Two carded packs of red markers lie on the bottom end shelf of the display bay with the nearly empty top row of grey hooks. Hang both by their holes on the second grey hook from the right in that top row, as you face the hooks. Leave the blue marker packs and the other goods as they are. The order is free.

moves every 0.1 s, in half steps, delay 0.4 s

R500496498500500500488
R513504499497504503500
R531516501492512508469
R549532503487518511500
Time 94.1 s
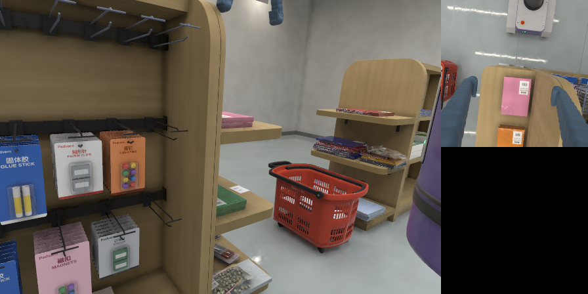C512 R517448476501600500418500442190e560295388

R557546501482522516476
R558556498479526518500
R559560496479528518476
R554562488482528516500
R552564488482526516476
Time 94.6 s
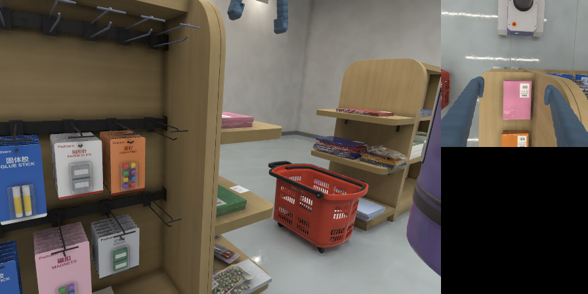C512 R524453477493600493413491451153e564296393

R550564487482526516500
R547568485482528516492
R545568482482528516500
R545568482484528517500
R545570484484528517500
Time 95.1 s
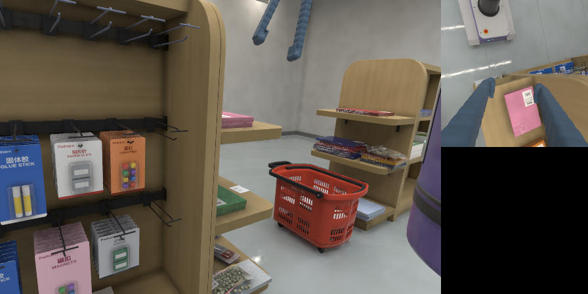C512 R538469475474594479408470476103e578305411

R544568482482528514500
R544568480482528514500
R544570480484528515500
R544570482486530515500
R542570481486530515500
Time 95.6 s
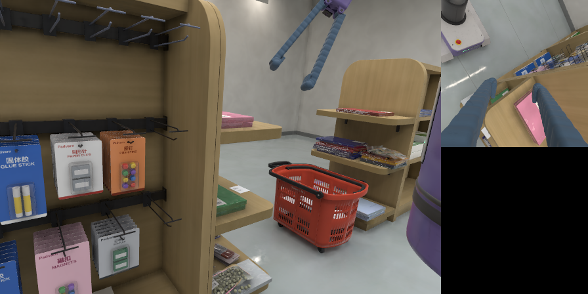C512 R552491470450582473414451511095e597319427

R538570480485530513500
R535570482485530511500
R533570483485530511500
R530570487485532511500
R527572492485532511500
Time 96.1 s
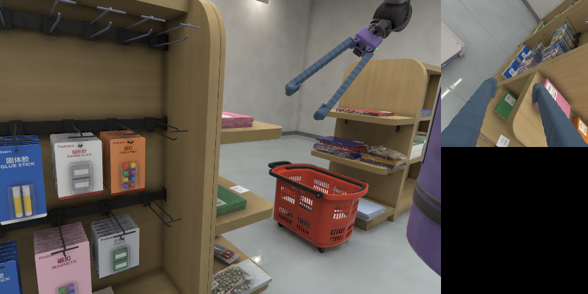C512 R562510465432570477428443539095e621340440

R522572495486532509500
R516574500486534507500
R513574505486534507500
R510574511484532506500
R507576514484534506500
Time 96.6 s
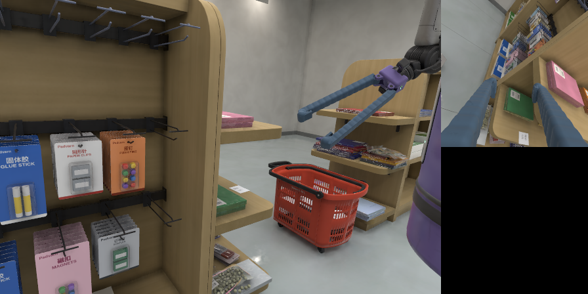C512 R570530461419557489451444567095e645365446

R502576517485534504500
R502576519483534504500
R499576522483534502500
R498578524483534502500
R498576524483534502500
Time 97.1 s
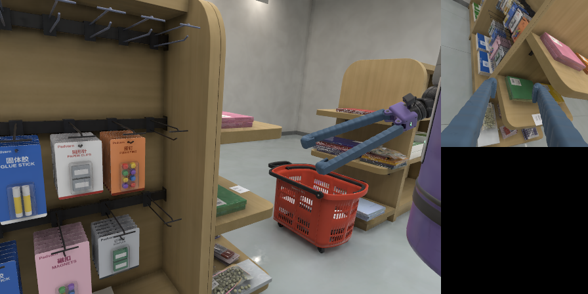C512 R573551463413549507480453586095e660391447

R498576526481536502500
R498576526481536502500
R498576526481534502500
R498576526481534502500
R496576524482534500500
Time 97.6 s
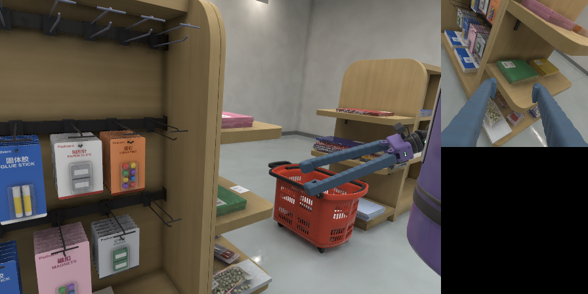C512 R573576470416548527514470594095e665415448

R496576524482534500500
R496574526482534500500
R499566522484532500500
R500552518488526499500
R500532510492518498500
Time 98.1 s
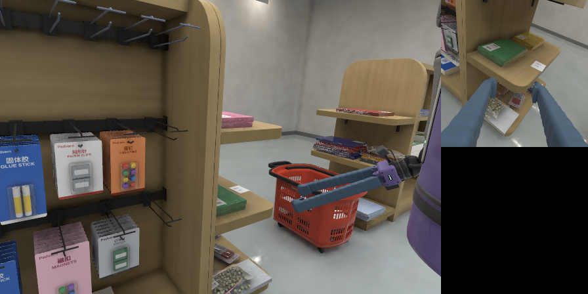C512 R572598477426552542543489589095e660434449

hold
hold
R500496500
hold
hold
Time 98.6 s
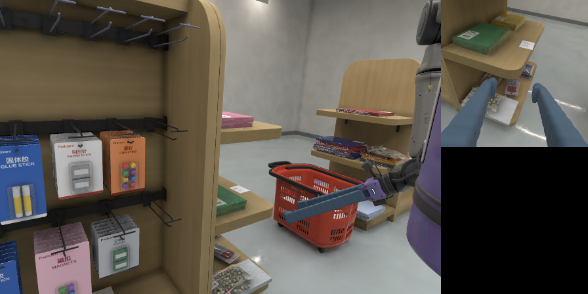C512 R571612482435557551562500579095e651446452

hold
R500494500
hold
hold
hold
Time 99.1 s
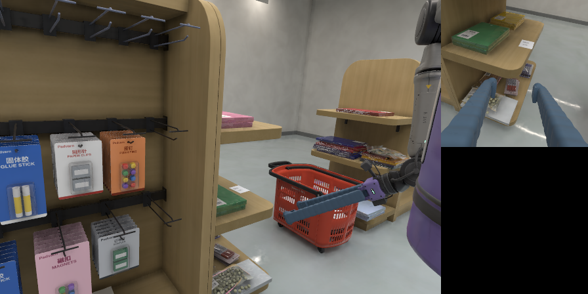C512 R571612482436557551563500578095e650446453

R498500500
R500510500e500512500
R500522500e500524500
R500532500e500536500
R500538500e500544498
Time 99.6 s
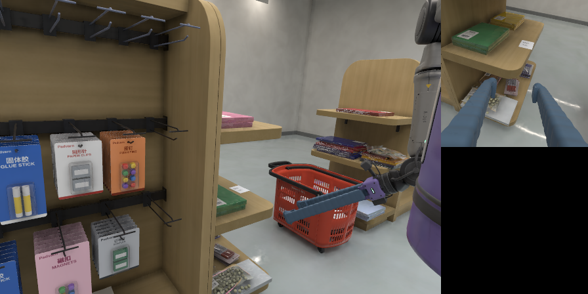C512 R571612482436557551563500578095e650446453

R500542498e500546498
R500542500e500544498
R500536500e500538500
R500532500e500536500
R500532498e500536500
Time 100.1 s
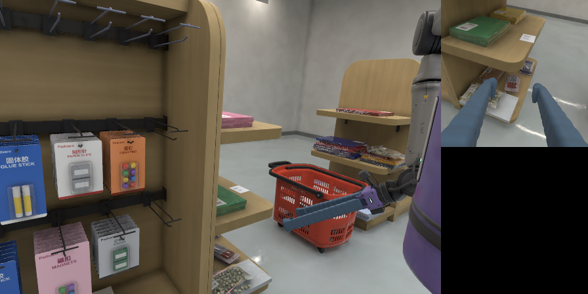C512 R571620482436557551562500578095e649454453

R500532500e500536500
R500532500e500534500
R500532500e500534500
R500532500e500536500
R500532500e500534500
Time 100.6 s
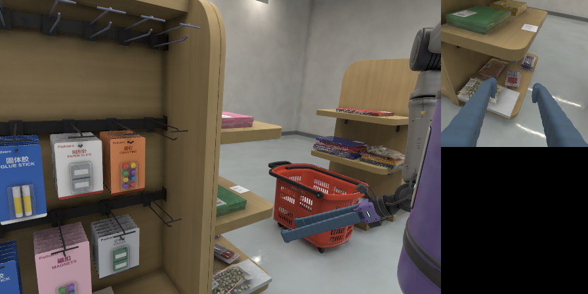C512 R571632482436557551562500578095e649465452

R500530500e500534500
R500530498e500534500
R500532498e500536500
R500532500e500536500
R500534500e500536500
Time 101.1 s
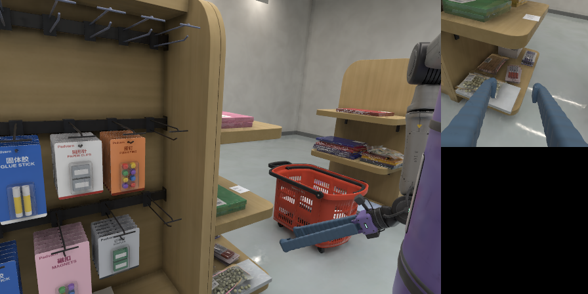C512 R571642482436557551562500578095e649475452

R500532500e500536500
R500532500e500536500
R500530500e500534500
R500524500e501526502
R500512500e501516502
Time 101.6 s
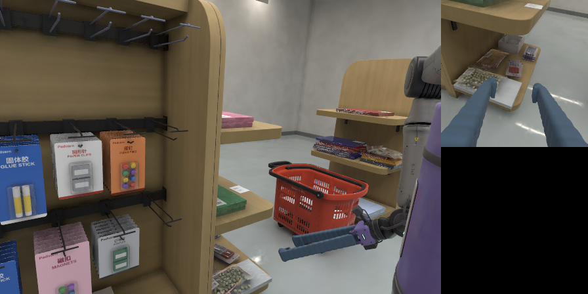C512 R571651482436557551562500578095e649484452

R500502500
hold
hold
hold
hold
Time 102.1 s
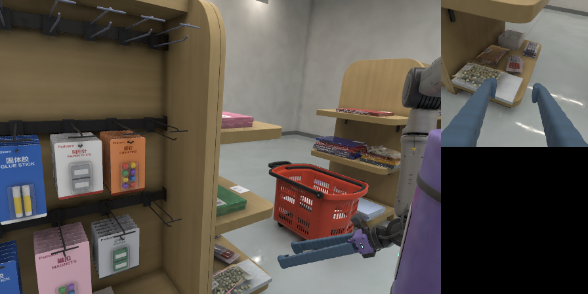C512 R571658482436557551563500578095e650492453

R480504516501500502500
R457508535502500507500
R436514552504500509500
R425514562506502510500
R419516565508502510500
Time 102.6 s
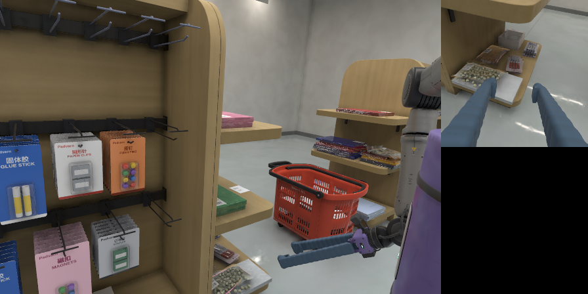C512 R571658483436557552563500578095e650492453

R419514565510502511500
R419514565508504510500
R419514565508504510500
R419514565510504511500
R419516563508504508500
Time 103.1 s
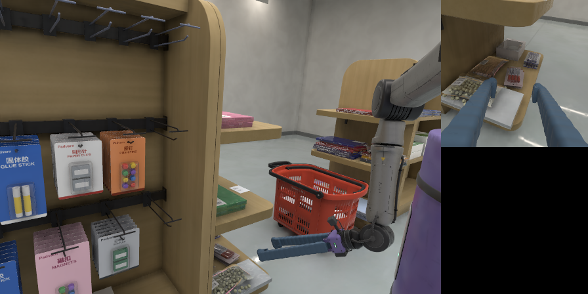C512 R553662496431550553562502579095e631502457

R417516562508504508500
R418520560508504508500
R424538552
R432550541504502499500
R453550524501500494500
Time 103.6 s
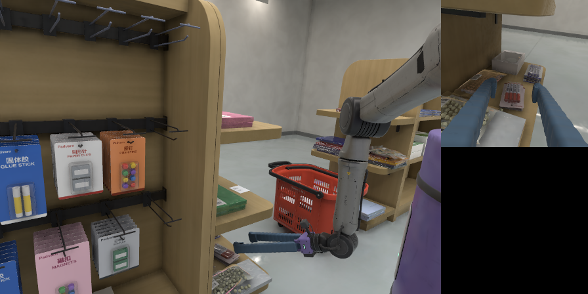C512 R528668516427539556562503578095e608516457

R475540508500500492500
R491520502499502494500
hold
hold
R500498500
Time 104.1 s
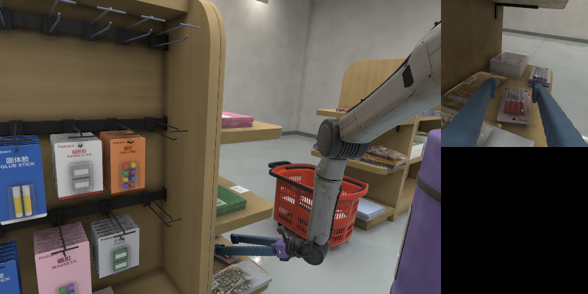C512 R511679527426536556561502579095e590533451

hold
R497502505499500498496
R492510515496500493500
R487514521492502490500
R486516523492502490500
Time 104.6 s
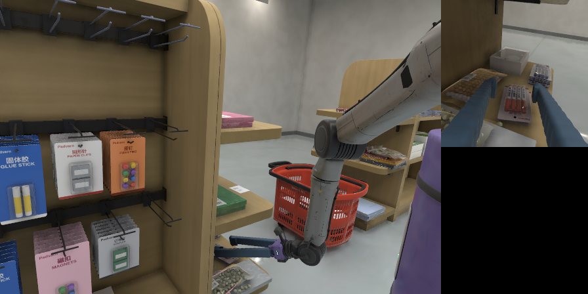C512 R510682527427538557562501579095e588534450

R487514520494500490496
R491512512
R492506506
R495504503500502500500
hold
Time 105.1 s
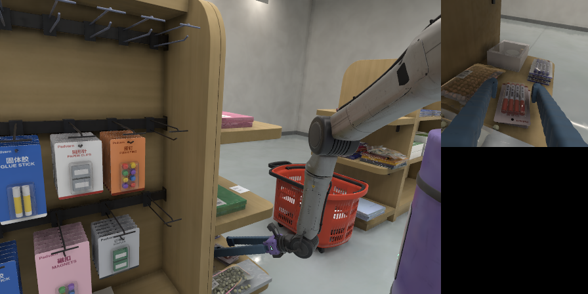C512 R507686532430546555562500578087e583531451

hold
hold
hold
R500496500500500500469
hold
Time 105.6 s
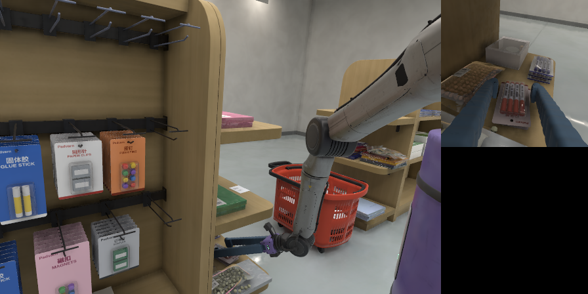C512 R506688533431547555562500578087e581532451

hold
R500498498
R500492498
R500484498
R501464496507498504500
R502442490518496512500
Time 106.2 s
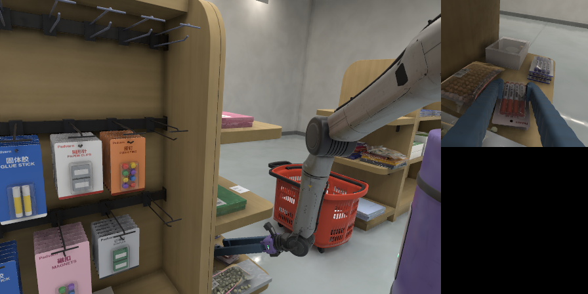C512 R506688533431547555562500578057e581532451

R508424475525492516500
R517414457529488515500
R524412442530484513500
R529420429524482510500
R523440438517484506500
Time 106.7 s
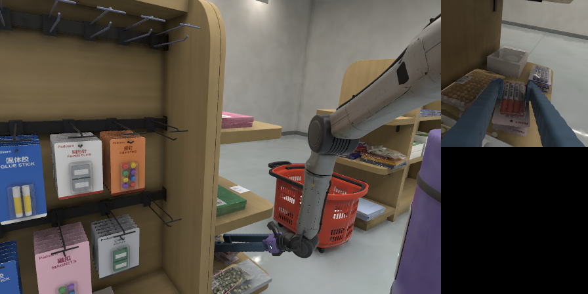C512 R506681532429541557562498579057e583530452

R509470469509490504500
R502490492
hold
R500496500
R505492487502494499500
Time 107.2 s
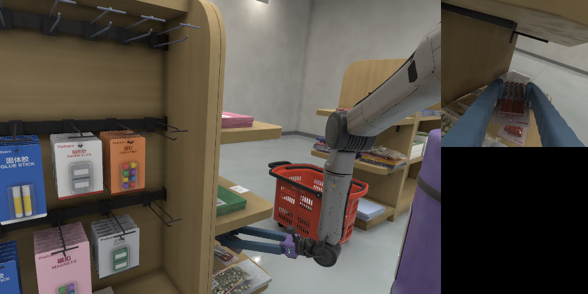C512 R512660516419523555552484584057e596527453

R513482464505488495500
R523474440508480494500
R530472417511472490500
R535472406511468488500
R536474402511466488500
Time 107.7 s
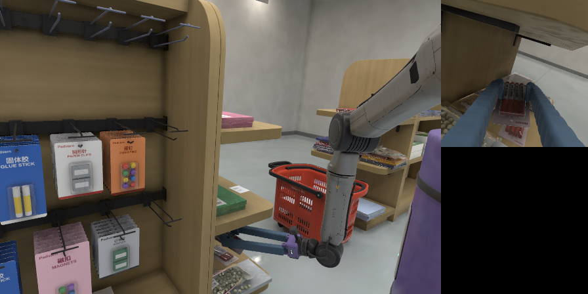C512 R513659514417521552549482585057e599528453

R538480400511464488500
R538480400512464486500
R540480401510464486500
R540478401510464486500
R537474406510464486500
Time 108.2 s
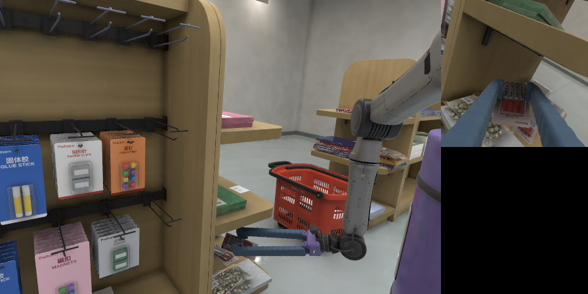C512 R522652490409526533525469592057e616517456

R533468413512462486500
R529462421512462486500
R522452427512462486500
R514442435512462484500
R507434446512464484500
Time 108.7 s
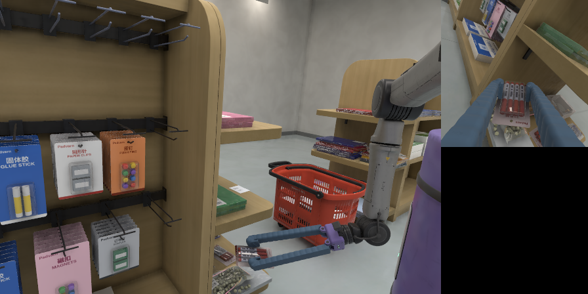C512 R532647464407536510493458590057e631501458

R499426454513464487500
R495418462513464489500
R489410469513464489500
R486406474513466487500
R483406477515468487500
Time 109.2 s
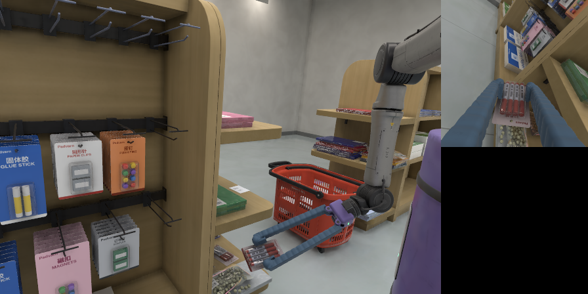C512 R537632447414549488460450577057e630475462

R480404481515470489500
R478404482514470491500
R478404482514472491500
R478406482514474491500
R479408483516474492500
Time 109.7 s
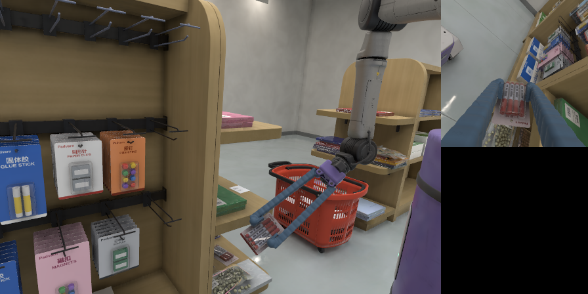C512 R534608439427563473434446553057e612437464

R479410485516474492500
R479410485516476492500
R477410484516476492500
R478410482518476492500
R478412482518476492500
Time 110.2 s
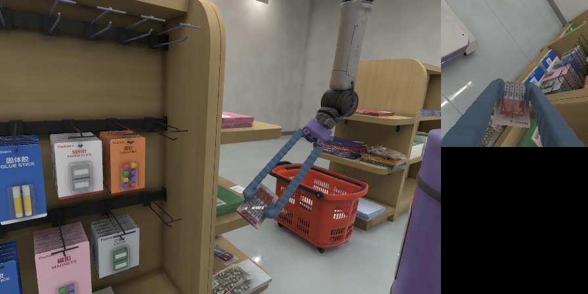C512 R529585436440574468420447529057e592400452

R478412482518478494500
R475412484520478494500
R476412482520478494500
R473412483522478495500
R473412485522478495500
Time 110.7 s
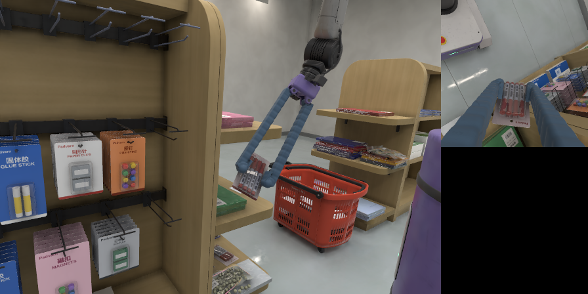C512 R522559431456586473411454497057e575368429

R471410483524480495500
R471410483524480495500
R472408481525478498500
R469408482527476498500
R469406482527476498500
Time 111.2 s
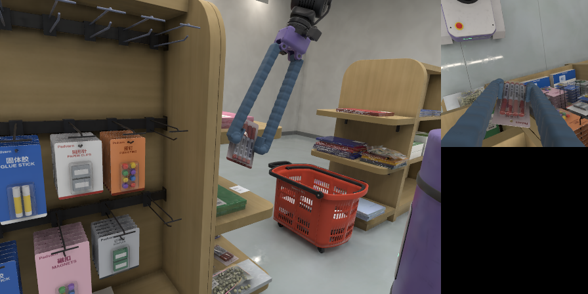C512 R514535427467593485412464470057e568343396

R469408482525478498500
R469410482527478500500
R469410482526478502500
R472410481526478502500
R473416483526478502500
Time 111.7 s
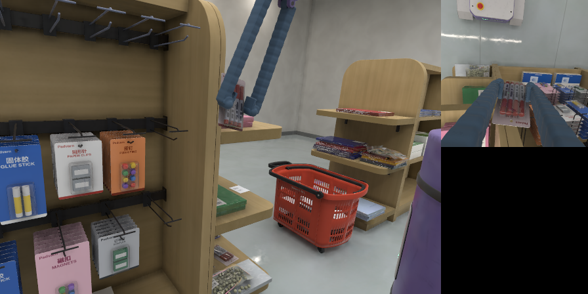C512 R507512423471596502419477446057e572328359

R475430484522480503500
R482448489514486503500
R489470495508492502500
hold
hold
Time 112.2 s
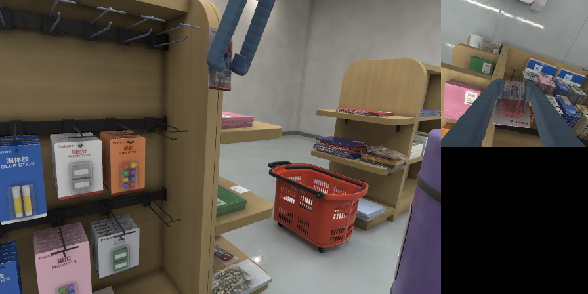C512 R498486418469592524434497425057e586322331

R500498500498500501500
R500498498
hold
R488500497498504500500
R467500492495508497500
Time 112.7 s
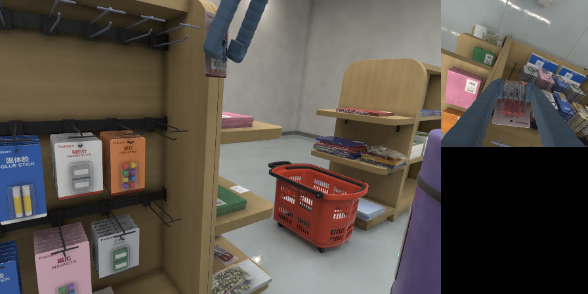C512 R496481417467590527438501422057e592322325

R444504486491512494500
R426506482487516493500
R417508478487520493500
R415508477489522493500
R419508485491520496500
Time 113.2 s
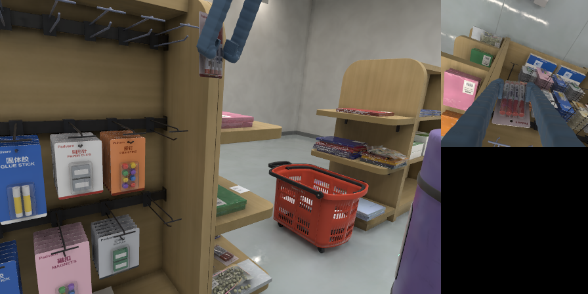C512 R491481416469592526434499425057e590322327

R429506497495516497500
R445504505496510499500
R465502508498504501500
R484498506500502502500
R493498502
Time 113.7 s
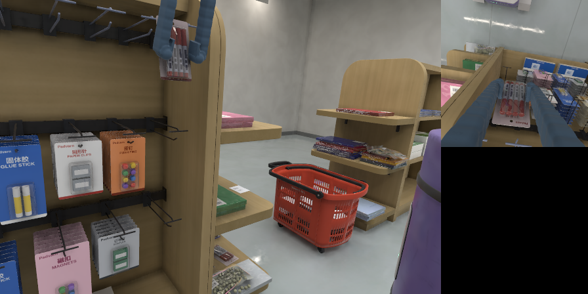C512 R469484411483596522421500439057e568325339

hold
hold
hold
hold
hold
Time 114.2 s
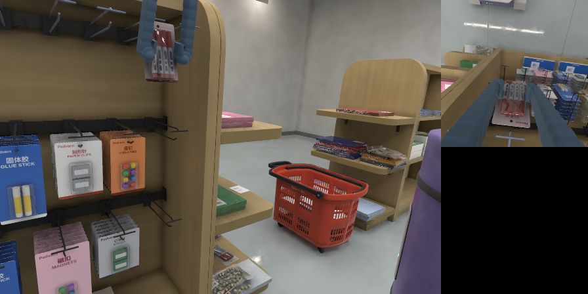C512 R462485413485596522418501442057e559327344

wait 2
R495496505498500500500
R487496513495500497500
R484496517491500494500
R486496517491500494500
R491494512493500494500
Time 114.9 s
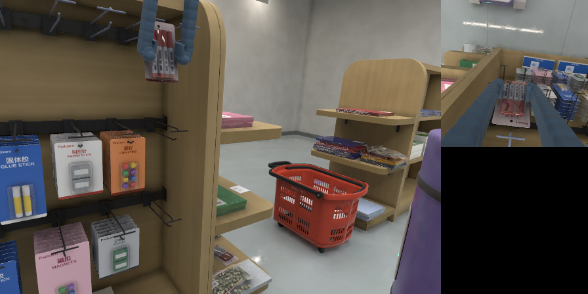C512 R462485413484596522418500442057e559327343

R494494507495500497500
R495496503496500499500
R500496502
hold
hold
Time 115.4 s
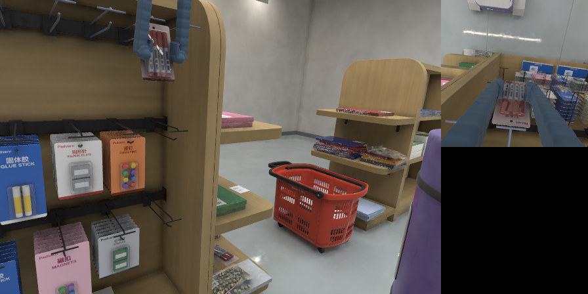C512 R458484417489598515419500442057e551330350

R499498504
R496500507
R496502507
R497500505
R494500507
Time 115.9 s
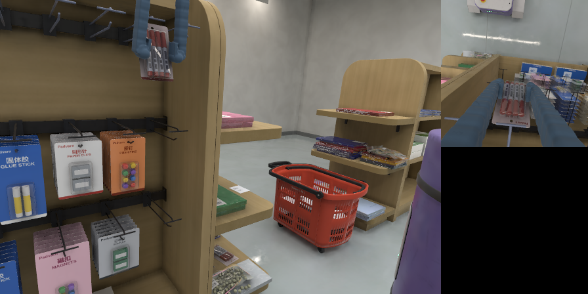C512 R458484418490599513419499442057e550331351

R494502509
R491504510
R491504512
R490504514
R490504514
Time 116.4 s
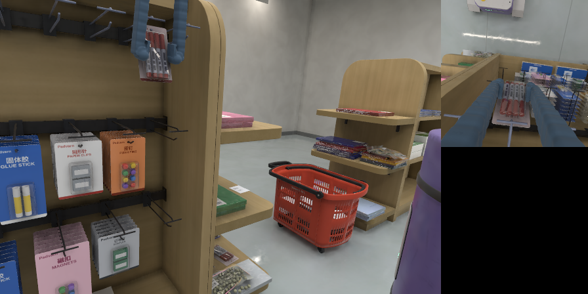C512 R456485420490599513418499442057e548332353

R490500514
R490498514
R488498516
R488498516502500500500
R488500518509500504500
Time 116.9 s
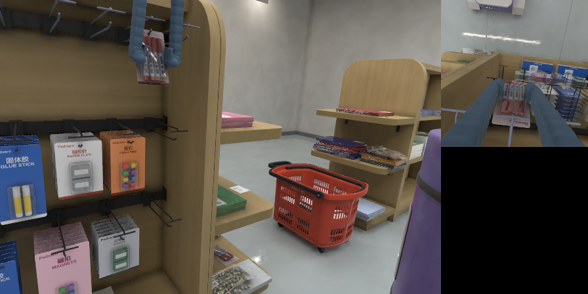C512 R454487424490599513418499442057e545333356

R487502520516500510500
R489502518521500515500
R492504515523500516500
R495502505514500512500
hold
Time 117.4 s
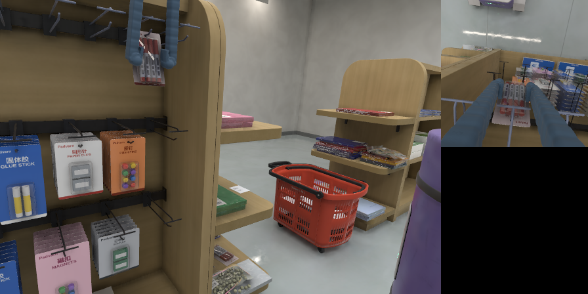C512 R450488428489598516418500442057e543335358

hold
hold
hold
hold
R500496500500500498515
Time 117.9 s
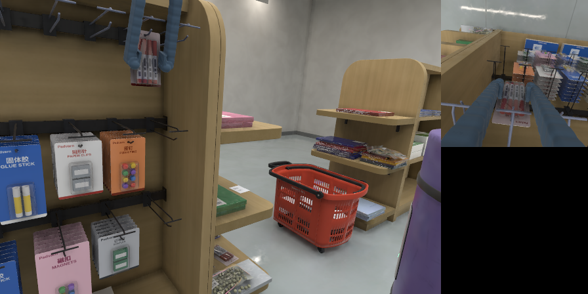C512 R448489431479593529418499442057e548332352

hold
R500498498500500500500
R502498499
R506498493
R512498486
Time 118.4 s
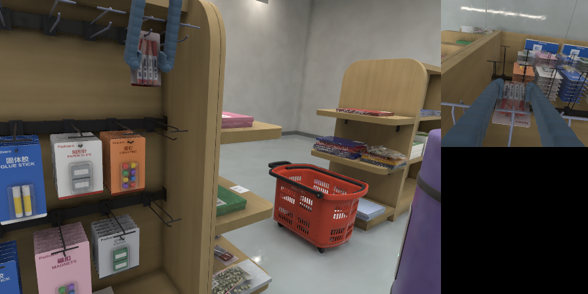C512 R448489432480594529419500442058e547332353

R522502470498502501500
R536508455489506503500
R547518450481512504500
R556534456474518506500
R557548467469520507500
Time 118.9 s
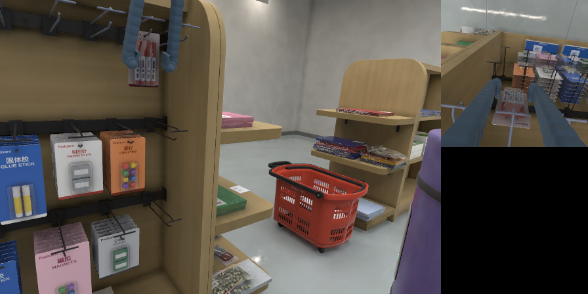C512 R448489431480594528419500442072e548331352

R559556477469520507500
R545546486477516503500
R520520493488508499500
hold
hold
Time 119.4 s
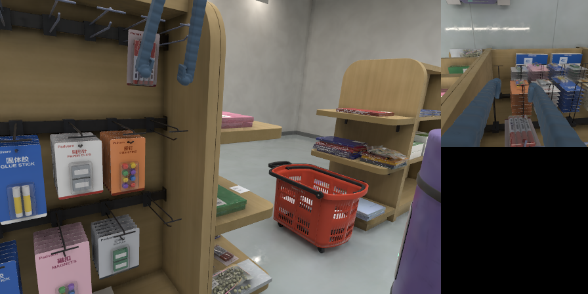C512 R462497419477596514412486454072e555329352

R502498500
hold
hold
hold
R517520496494506501522
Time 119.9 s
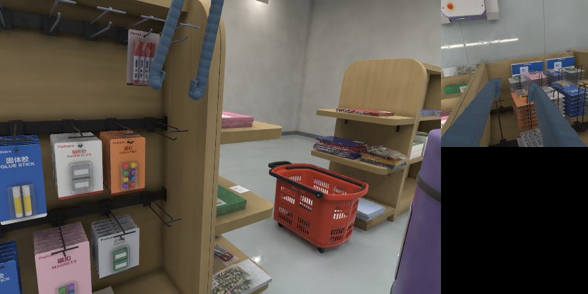C512 R468503417476597505409479463072e555330357

R536544494485514503500
R552566498479518503500
R560578498477522503500
R560588498477524503500
R560588500475524500500
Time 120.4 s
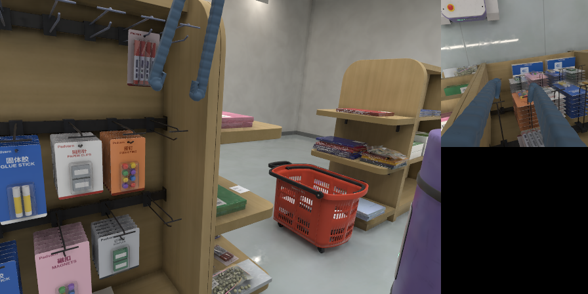C512 R469505417477597504409479465079e555331358

R559590504475524500500
R556592507477524501500
R553592509477524503500
R550592508477524503500
R547594509477524503500
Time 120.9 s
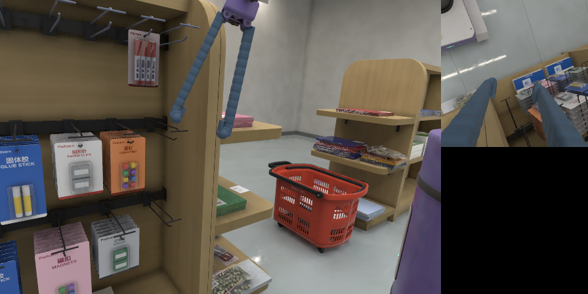C512 R485528416472595487405471490094e552339379

R545592511479524503500
R542588512480524506500
R540586512482524506500
R538586511484524506500
R536586513484522506500
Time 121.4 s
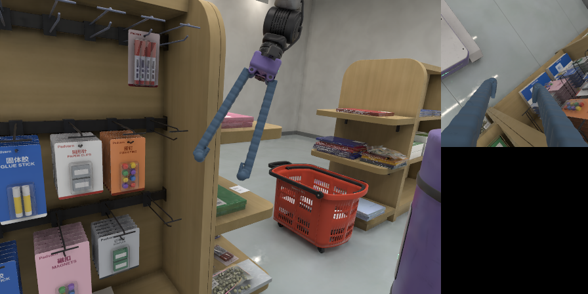C512 R499554418464589471407469520094e553359413

R536586513484524506500
R536588513486526507500
R538588513487524509500
R536588515487526509500
R536588515488526507500
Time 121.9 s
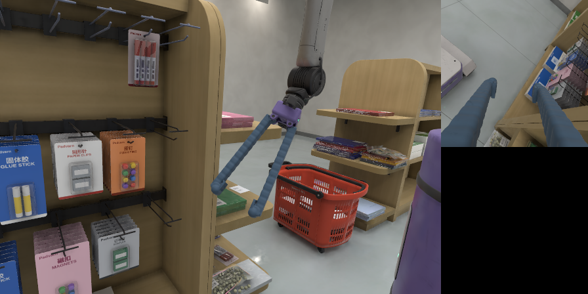C512 R510580422451579464417469546094e566388443

R533588516488528507500
R531588518489530510500
R527588523489530510500
R524586528491532510500
R517580539491534512500
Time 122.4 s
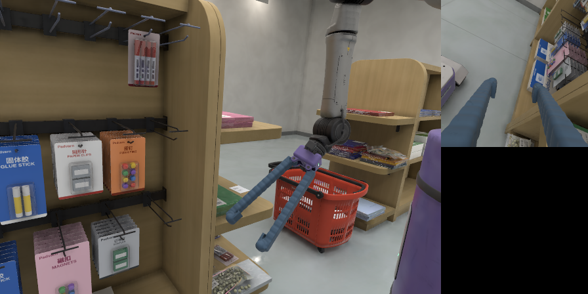C512 R520605425435568466433471568094e588424462

R512572546493536513500
R505564557493536513500
R498558569493536513500
R491548580495536513500
R485538589497536514500
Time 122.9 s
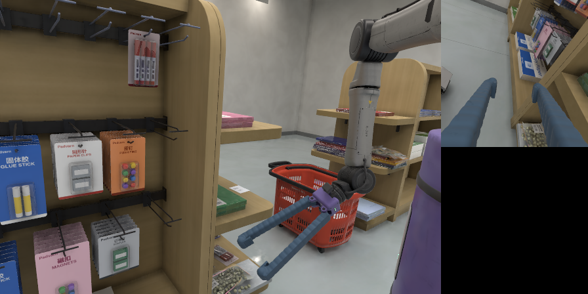C512 R526630433420556478459475588094e613463466

R480530600497538514500
R477522605496538516500
R474518607496536516500
R472514608499534514500
R472514608499534514500
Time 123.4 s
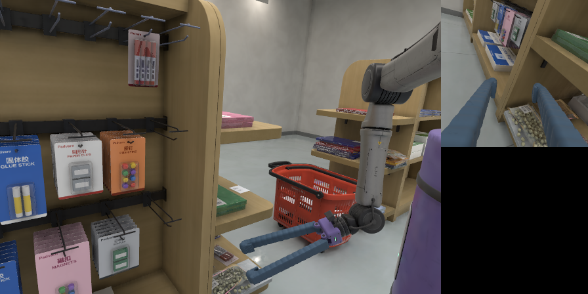C512 R525645452409542501491479597094e623492462

R474514607497534514500
R474518607497532512500
R475522605495532511500
R477530604494532509500
R480538602493532504500
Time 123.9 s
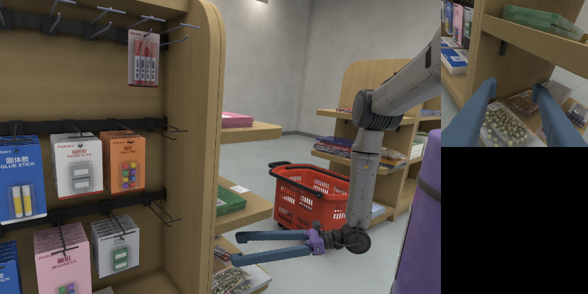C512 R518652481408530526522486596094e616512458

R484550593492530498500
R486564583489528493500
R492578568485524486500
R498586553482518479500
R500572535484512480500
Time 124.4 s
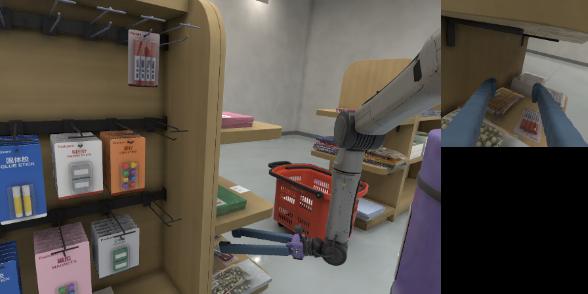C512 R512661510415524547547496588094e601527453

R502552519488508483500
R500526508493504488500
hold
R500498500
R500496500
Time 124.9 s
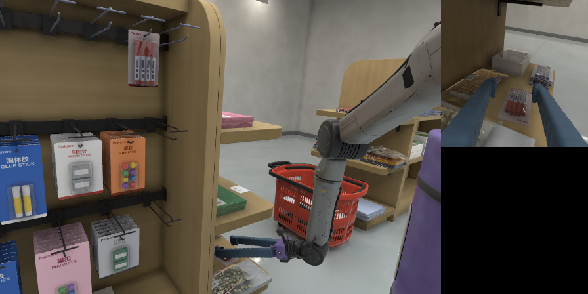C512 R511682526426539555560500580094e589534450

hold
hold
R500496502
R498496501
hold
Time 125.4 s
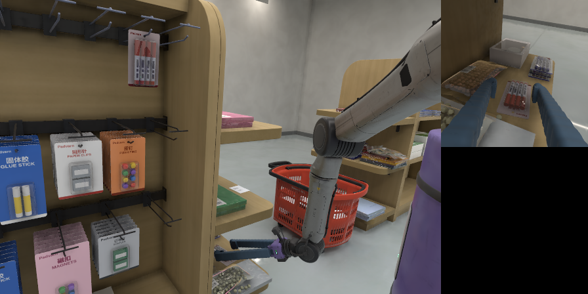C512 R511687527429545555561500579094e586532451

hold
hold
hold
R492502515497508497496
R483508527495514495500
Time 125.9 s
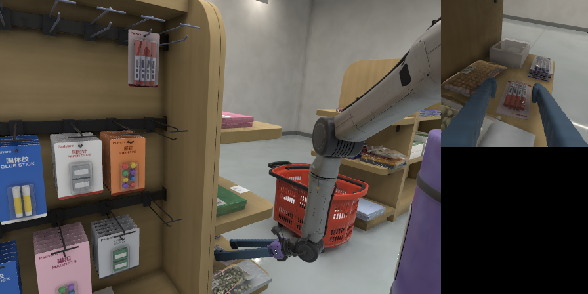C512 R511686527430545555561500579094e586532451

R478512530495514495500
R481514528495514495496
R485512521497510497500
R491508512
R497506505500502498500
R497500503
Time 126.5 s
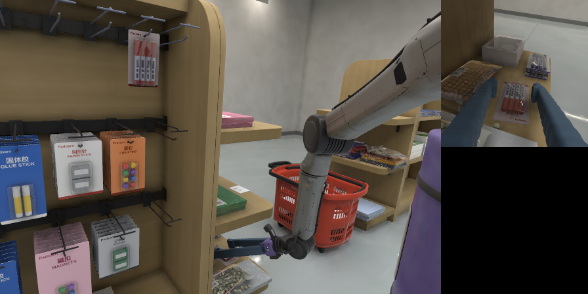C512 R508689533436549559568501573087e579530451

R498496501
hold
hold
R500496500500500500469
hold
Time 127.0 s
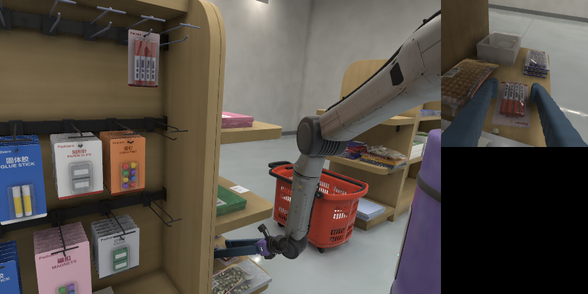C512 R506692536438550561570500571086e574532450

hold
hold
hold
R500488500
R503476503504500501500
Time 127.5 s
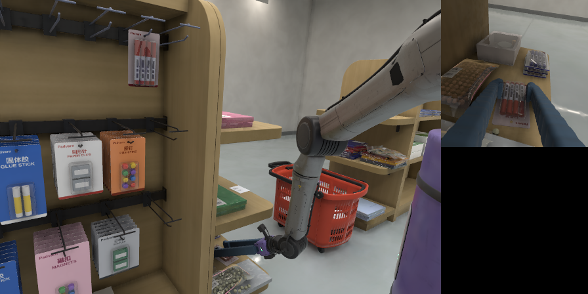C512 R506692536439550561570500571060e573532450

R520458509514498503500
R538444513523496506500
R554430507532494506500
R565422495536492505500
R571422478533490502500
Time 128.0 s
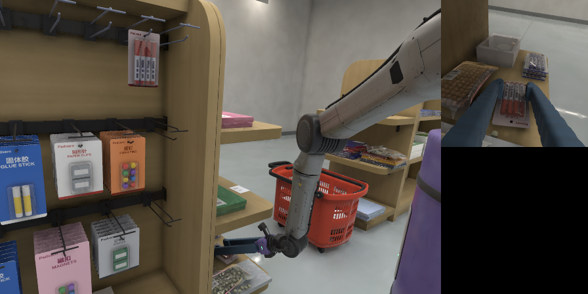C512 R506688536438549562570499571057e573530451

R566430465527488498500
R541454475519490498500
hold
hold
hold
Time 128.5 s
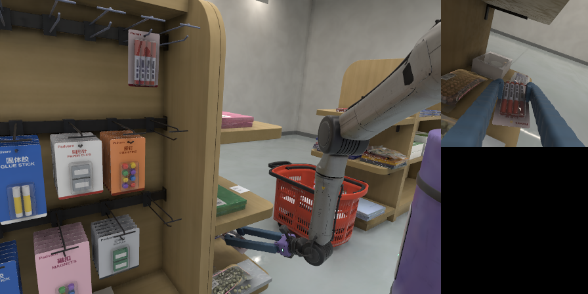C512 R522670534433530568566480573057e590530452

R500496498
hold
R507490487500496498500
R518480467501488494500
R528470443500480490500
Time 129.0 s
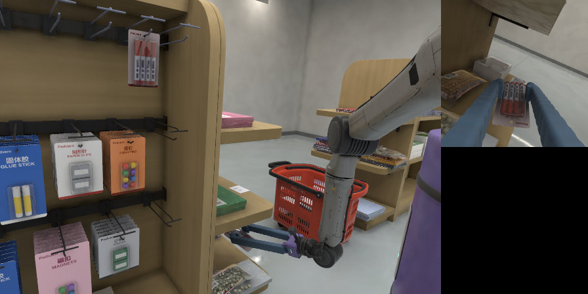C512 R526666532431526568563475574057e598530452

R533464422501472488500
R533464407501466486500
R530468400501466486500
R527470397501466486500
R525472395501464486500
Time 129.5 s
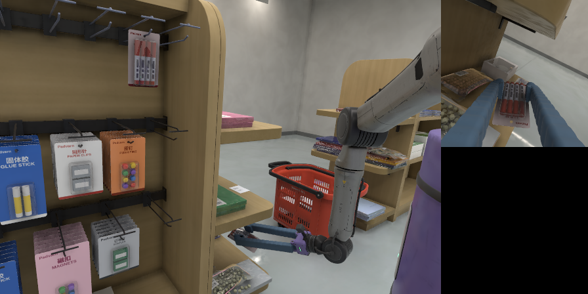C512 R529663525428529563556472578057e605524455

R523472396499464485500
R521472396499464485500
R519470396501462486500
R517466397501462486500
R512460398500462484500
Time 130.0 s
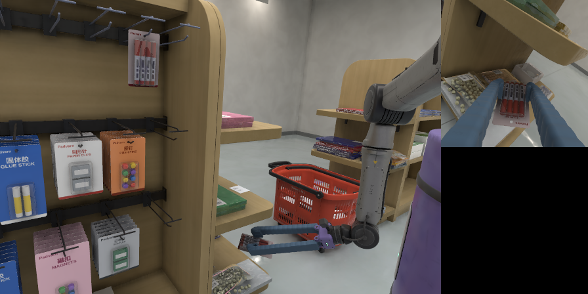C512 R538654495417540540525463590057e625505458

R507454403500462484500
R501446410502460484500
R495438419503460486500
R489428427503462486500
R483420434502462484500
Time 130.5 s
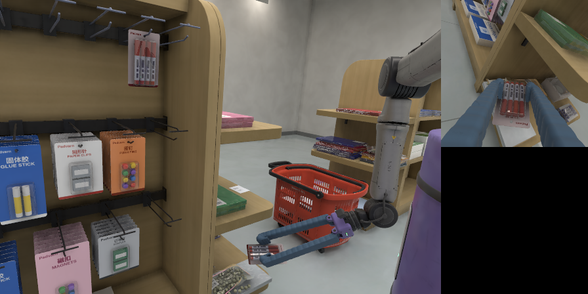C512 R543645467416552515491460591057e634485460

R475412442504462484500
R470406452505462487500
R467404459505464487500
R463402464505466487500
R461402466507468489500
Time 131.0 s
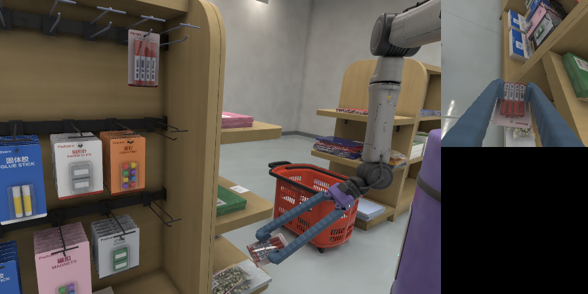C512 R540627447424564491457460581057e624454464

R461402466509470490500
R461402466509470490500
R458402467509470490500
R458406467511472490500
R459406465511472490500
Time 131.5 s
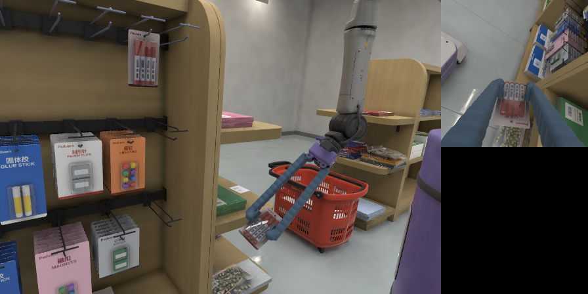C512 R531601437438575476430462560057e598417459

R459404465513472491500
R459406465513474491500
R459406463513474491500
R457408467514474493500
R455408466516476494500
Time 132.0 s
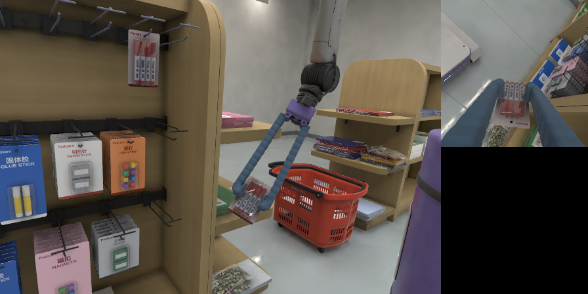C512 R520575428455585472413466535057e573382440

R454408470518476494500
R451408472517474496500
R448408475517476496500
R445410481519476496500
R444410484519476498500
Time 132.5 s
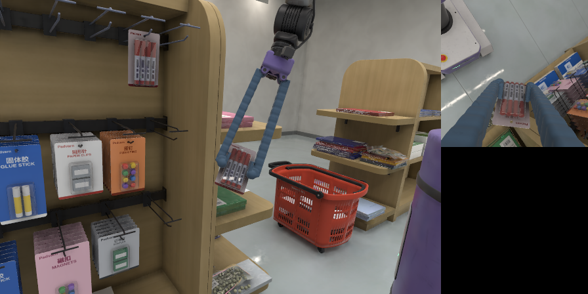C512 R508550419470593478404471508057e557354408

R443412490519476498500
R440412494521478499500
R437412495521478499500
R437412497523478499500
R436414499523478499500
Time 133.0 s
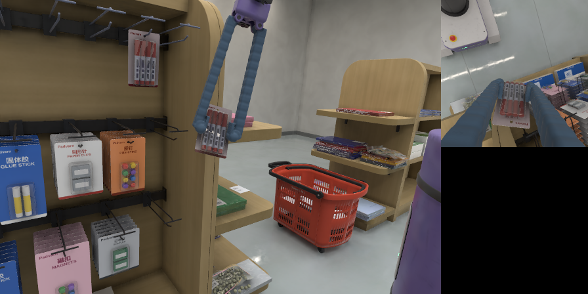C512 R492525414479597491405478480057e554336375

R436414501523478499500
R438418502523480499500
R440422502523480499500
R452436501518484500500
R465456502512490501500
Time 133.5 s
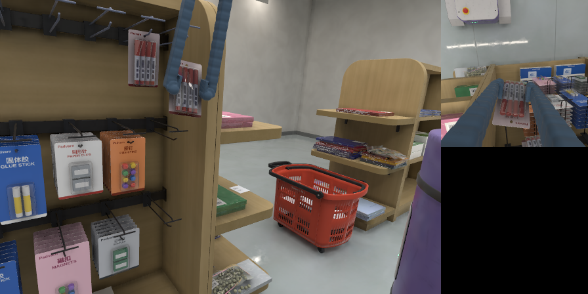C512 R475502414483598510411489456057e558329353

R482476500508494502500
R492488500
hold
hold
hold
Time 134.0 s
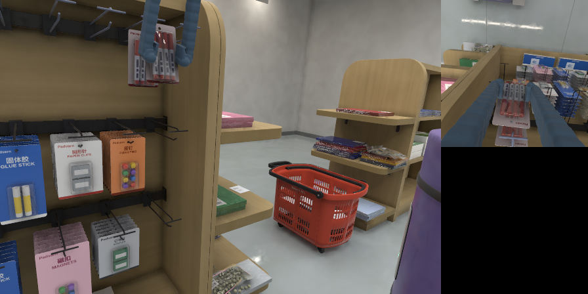C512 R462486414482596524418499443057e560327343

R502498499
hold
R502500499
R502500499
hold
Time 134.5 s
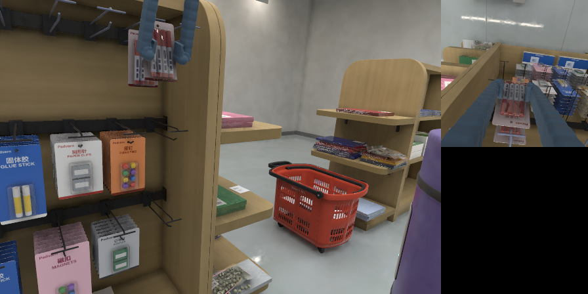C512 R461485414481595525418499442057e561326342

hold
R495496503496500499500
R487496509495500497500
R485498513493500494500
R487496511491500494500
R492494508493500494500
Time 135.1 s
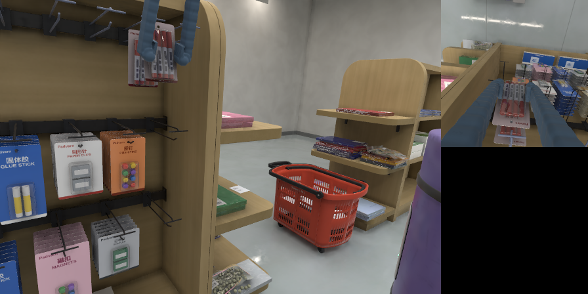C512 R461485414481595525418499442057e561326342

R495494505495500497500
R498496500497500497500
R500496502
hold
hold
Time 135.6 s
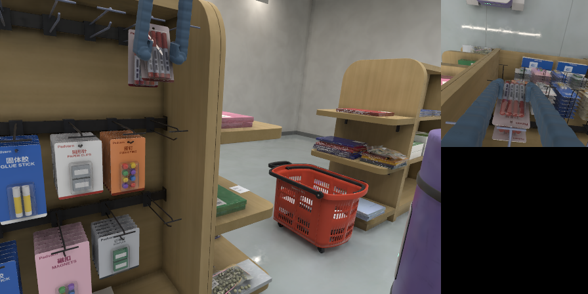C512 R458485417486597519418499442057e554329348

hold
hold
hold
R500496500
hold
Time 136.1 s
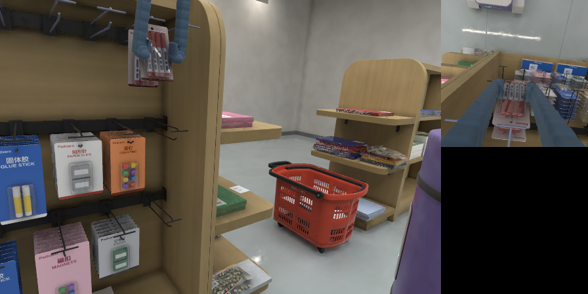C512 R457484418487598517418499442057e552330349

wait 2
R500498502
R497500503
R497500505
R496500507
R494502509
R494504509
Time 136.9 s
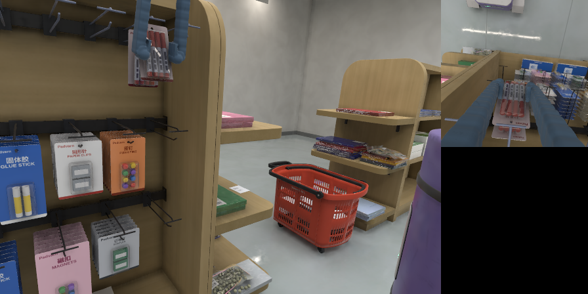C512 R457484418487598517418499442057e552330350

R493504511
R493502511
R491504512
R490504514
R488504518507500506500
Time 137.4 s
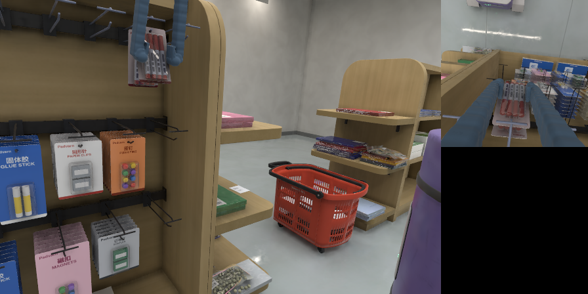C512 R455486421487598516418499442057e550331351

R487506520514500512500
R490504516521500515500
R490504514523500516500
R494500507514500510500
R498498500505500503500
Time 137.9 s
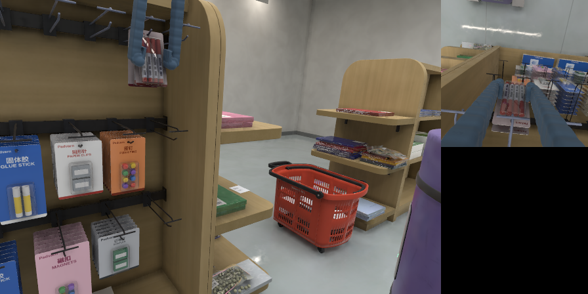C512 R452488425485597519418499442057e547332353

hold
hold
hold
hold
R500496500500500500515
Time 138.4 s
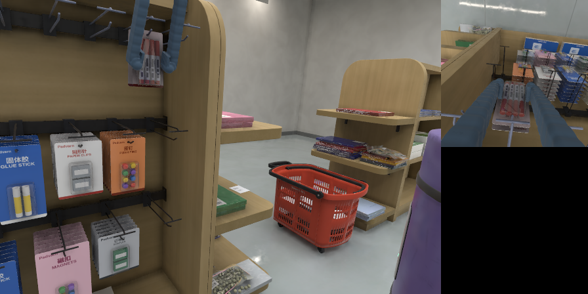C512 R450489427477592531418499442057e552330349

hold
hold
hold
R506500491
R515502481
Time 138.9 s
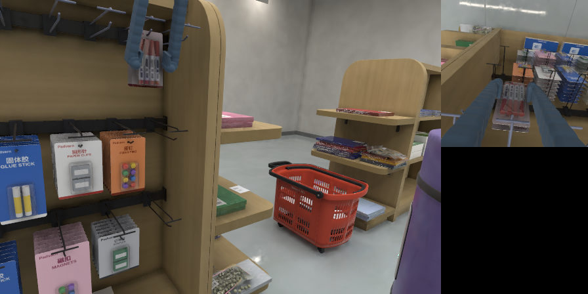C512 R450489427477592531418499442064e552330349

R527504465498500500500
R539510448493500496500
R545514435489500493500
R547514431490500491500
R546512435490500491500
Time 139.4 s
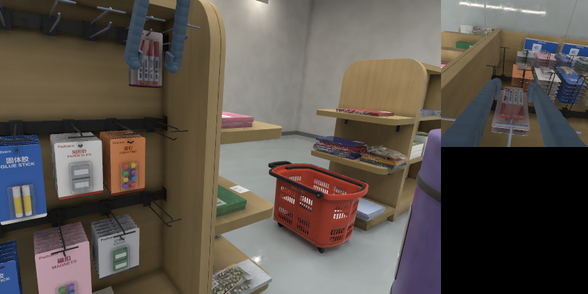C512 R452490425477592531418499442072e553329348

R537510449491500494500
R524508467493500496500
R510502484
hold
hold
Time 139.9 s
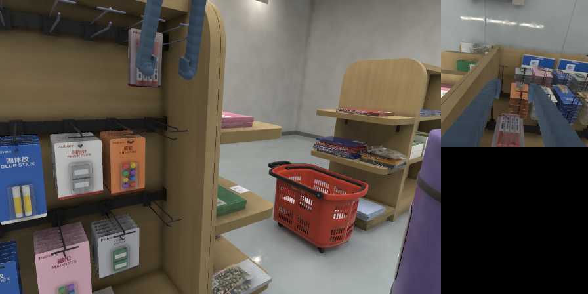C512 R465494408482595525418499442072e559327342

hold
hold
hold
hold
hold
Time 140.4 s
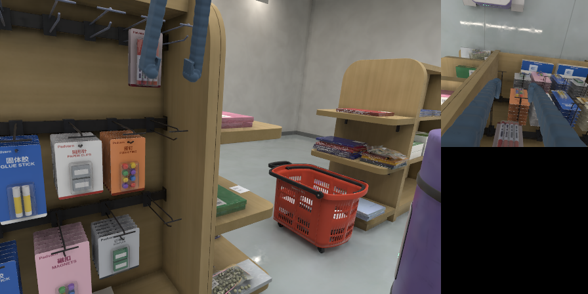C512 R467494405483596522418499442072e561326341

hold
hold
hold
hold
hold
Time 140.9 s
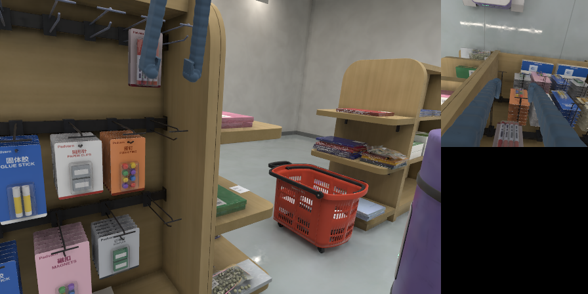C512 R467494405483596522418499442072e561326341

hold
hold
hold
hold
hold
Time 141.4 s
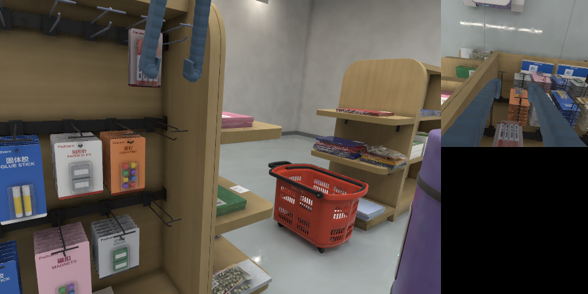C512 R467494405483596522418499442072e561326341

done
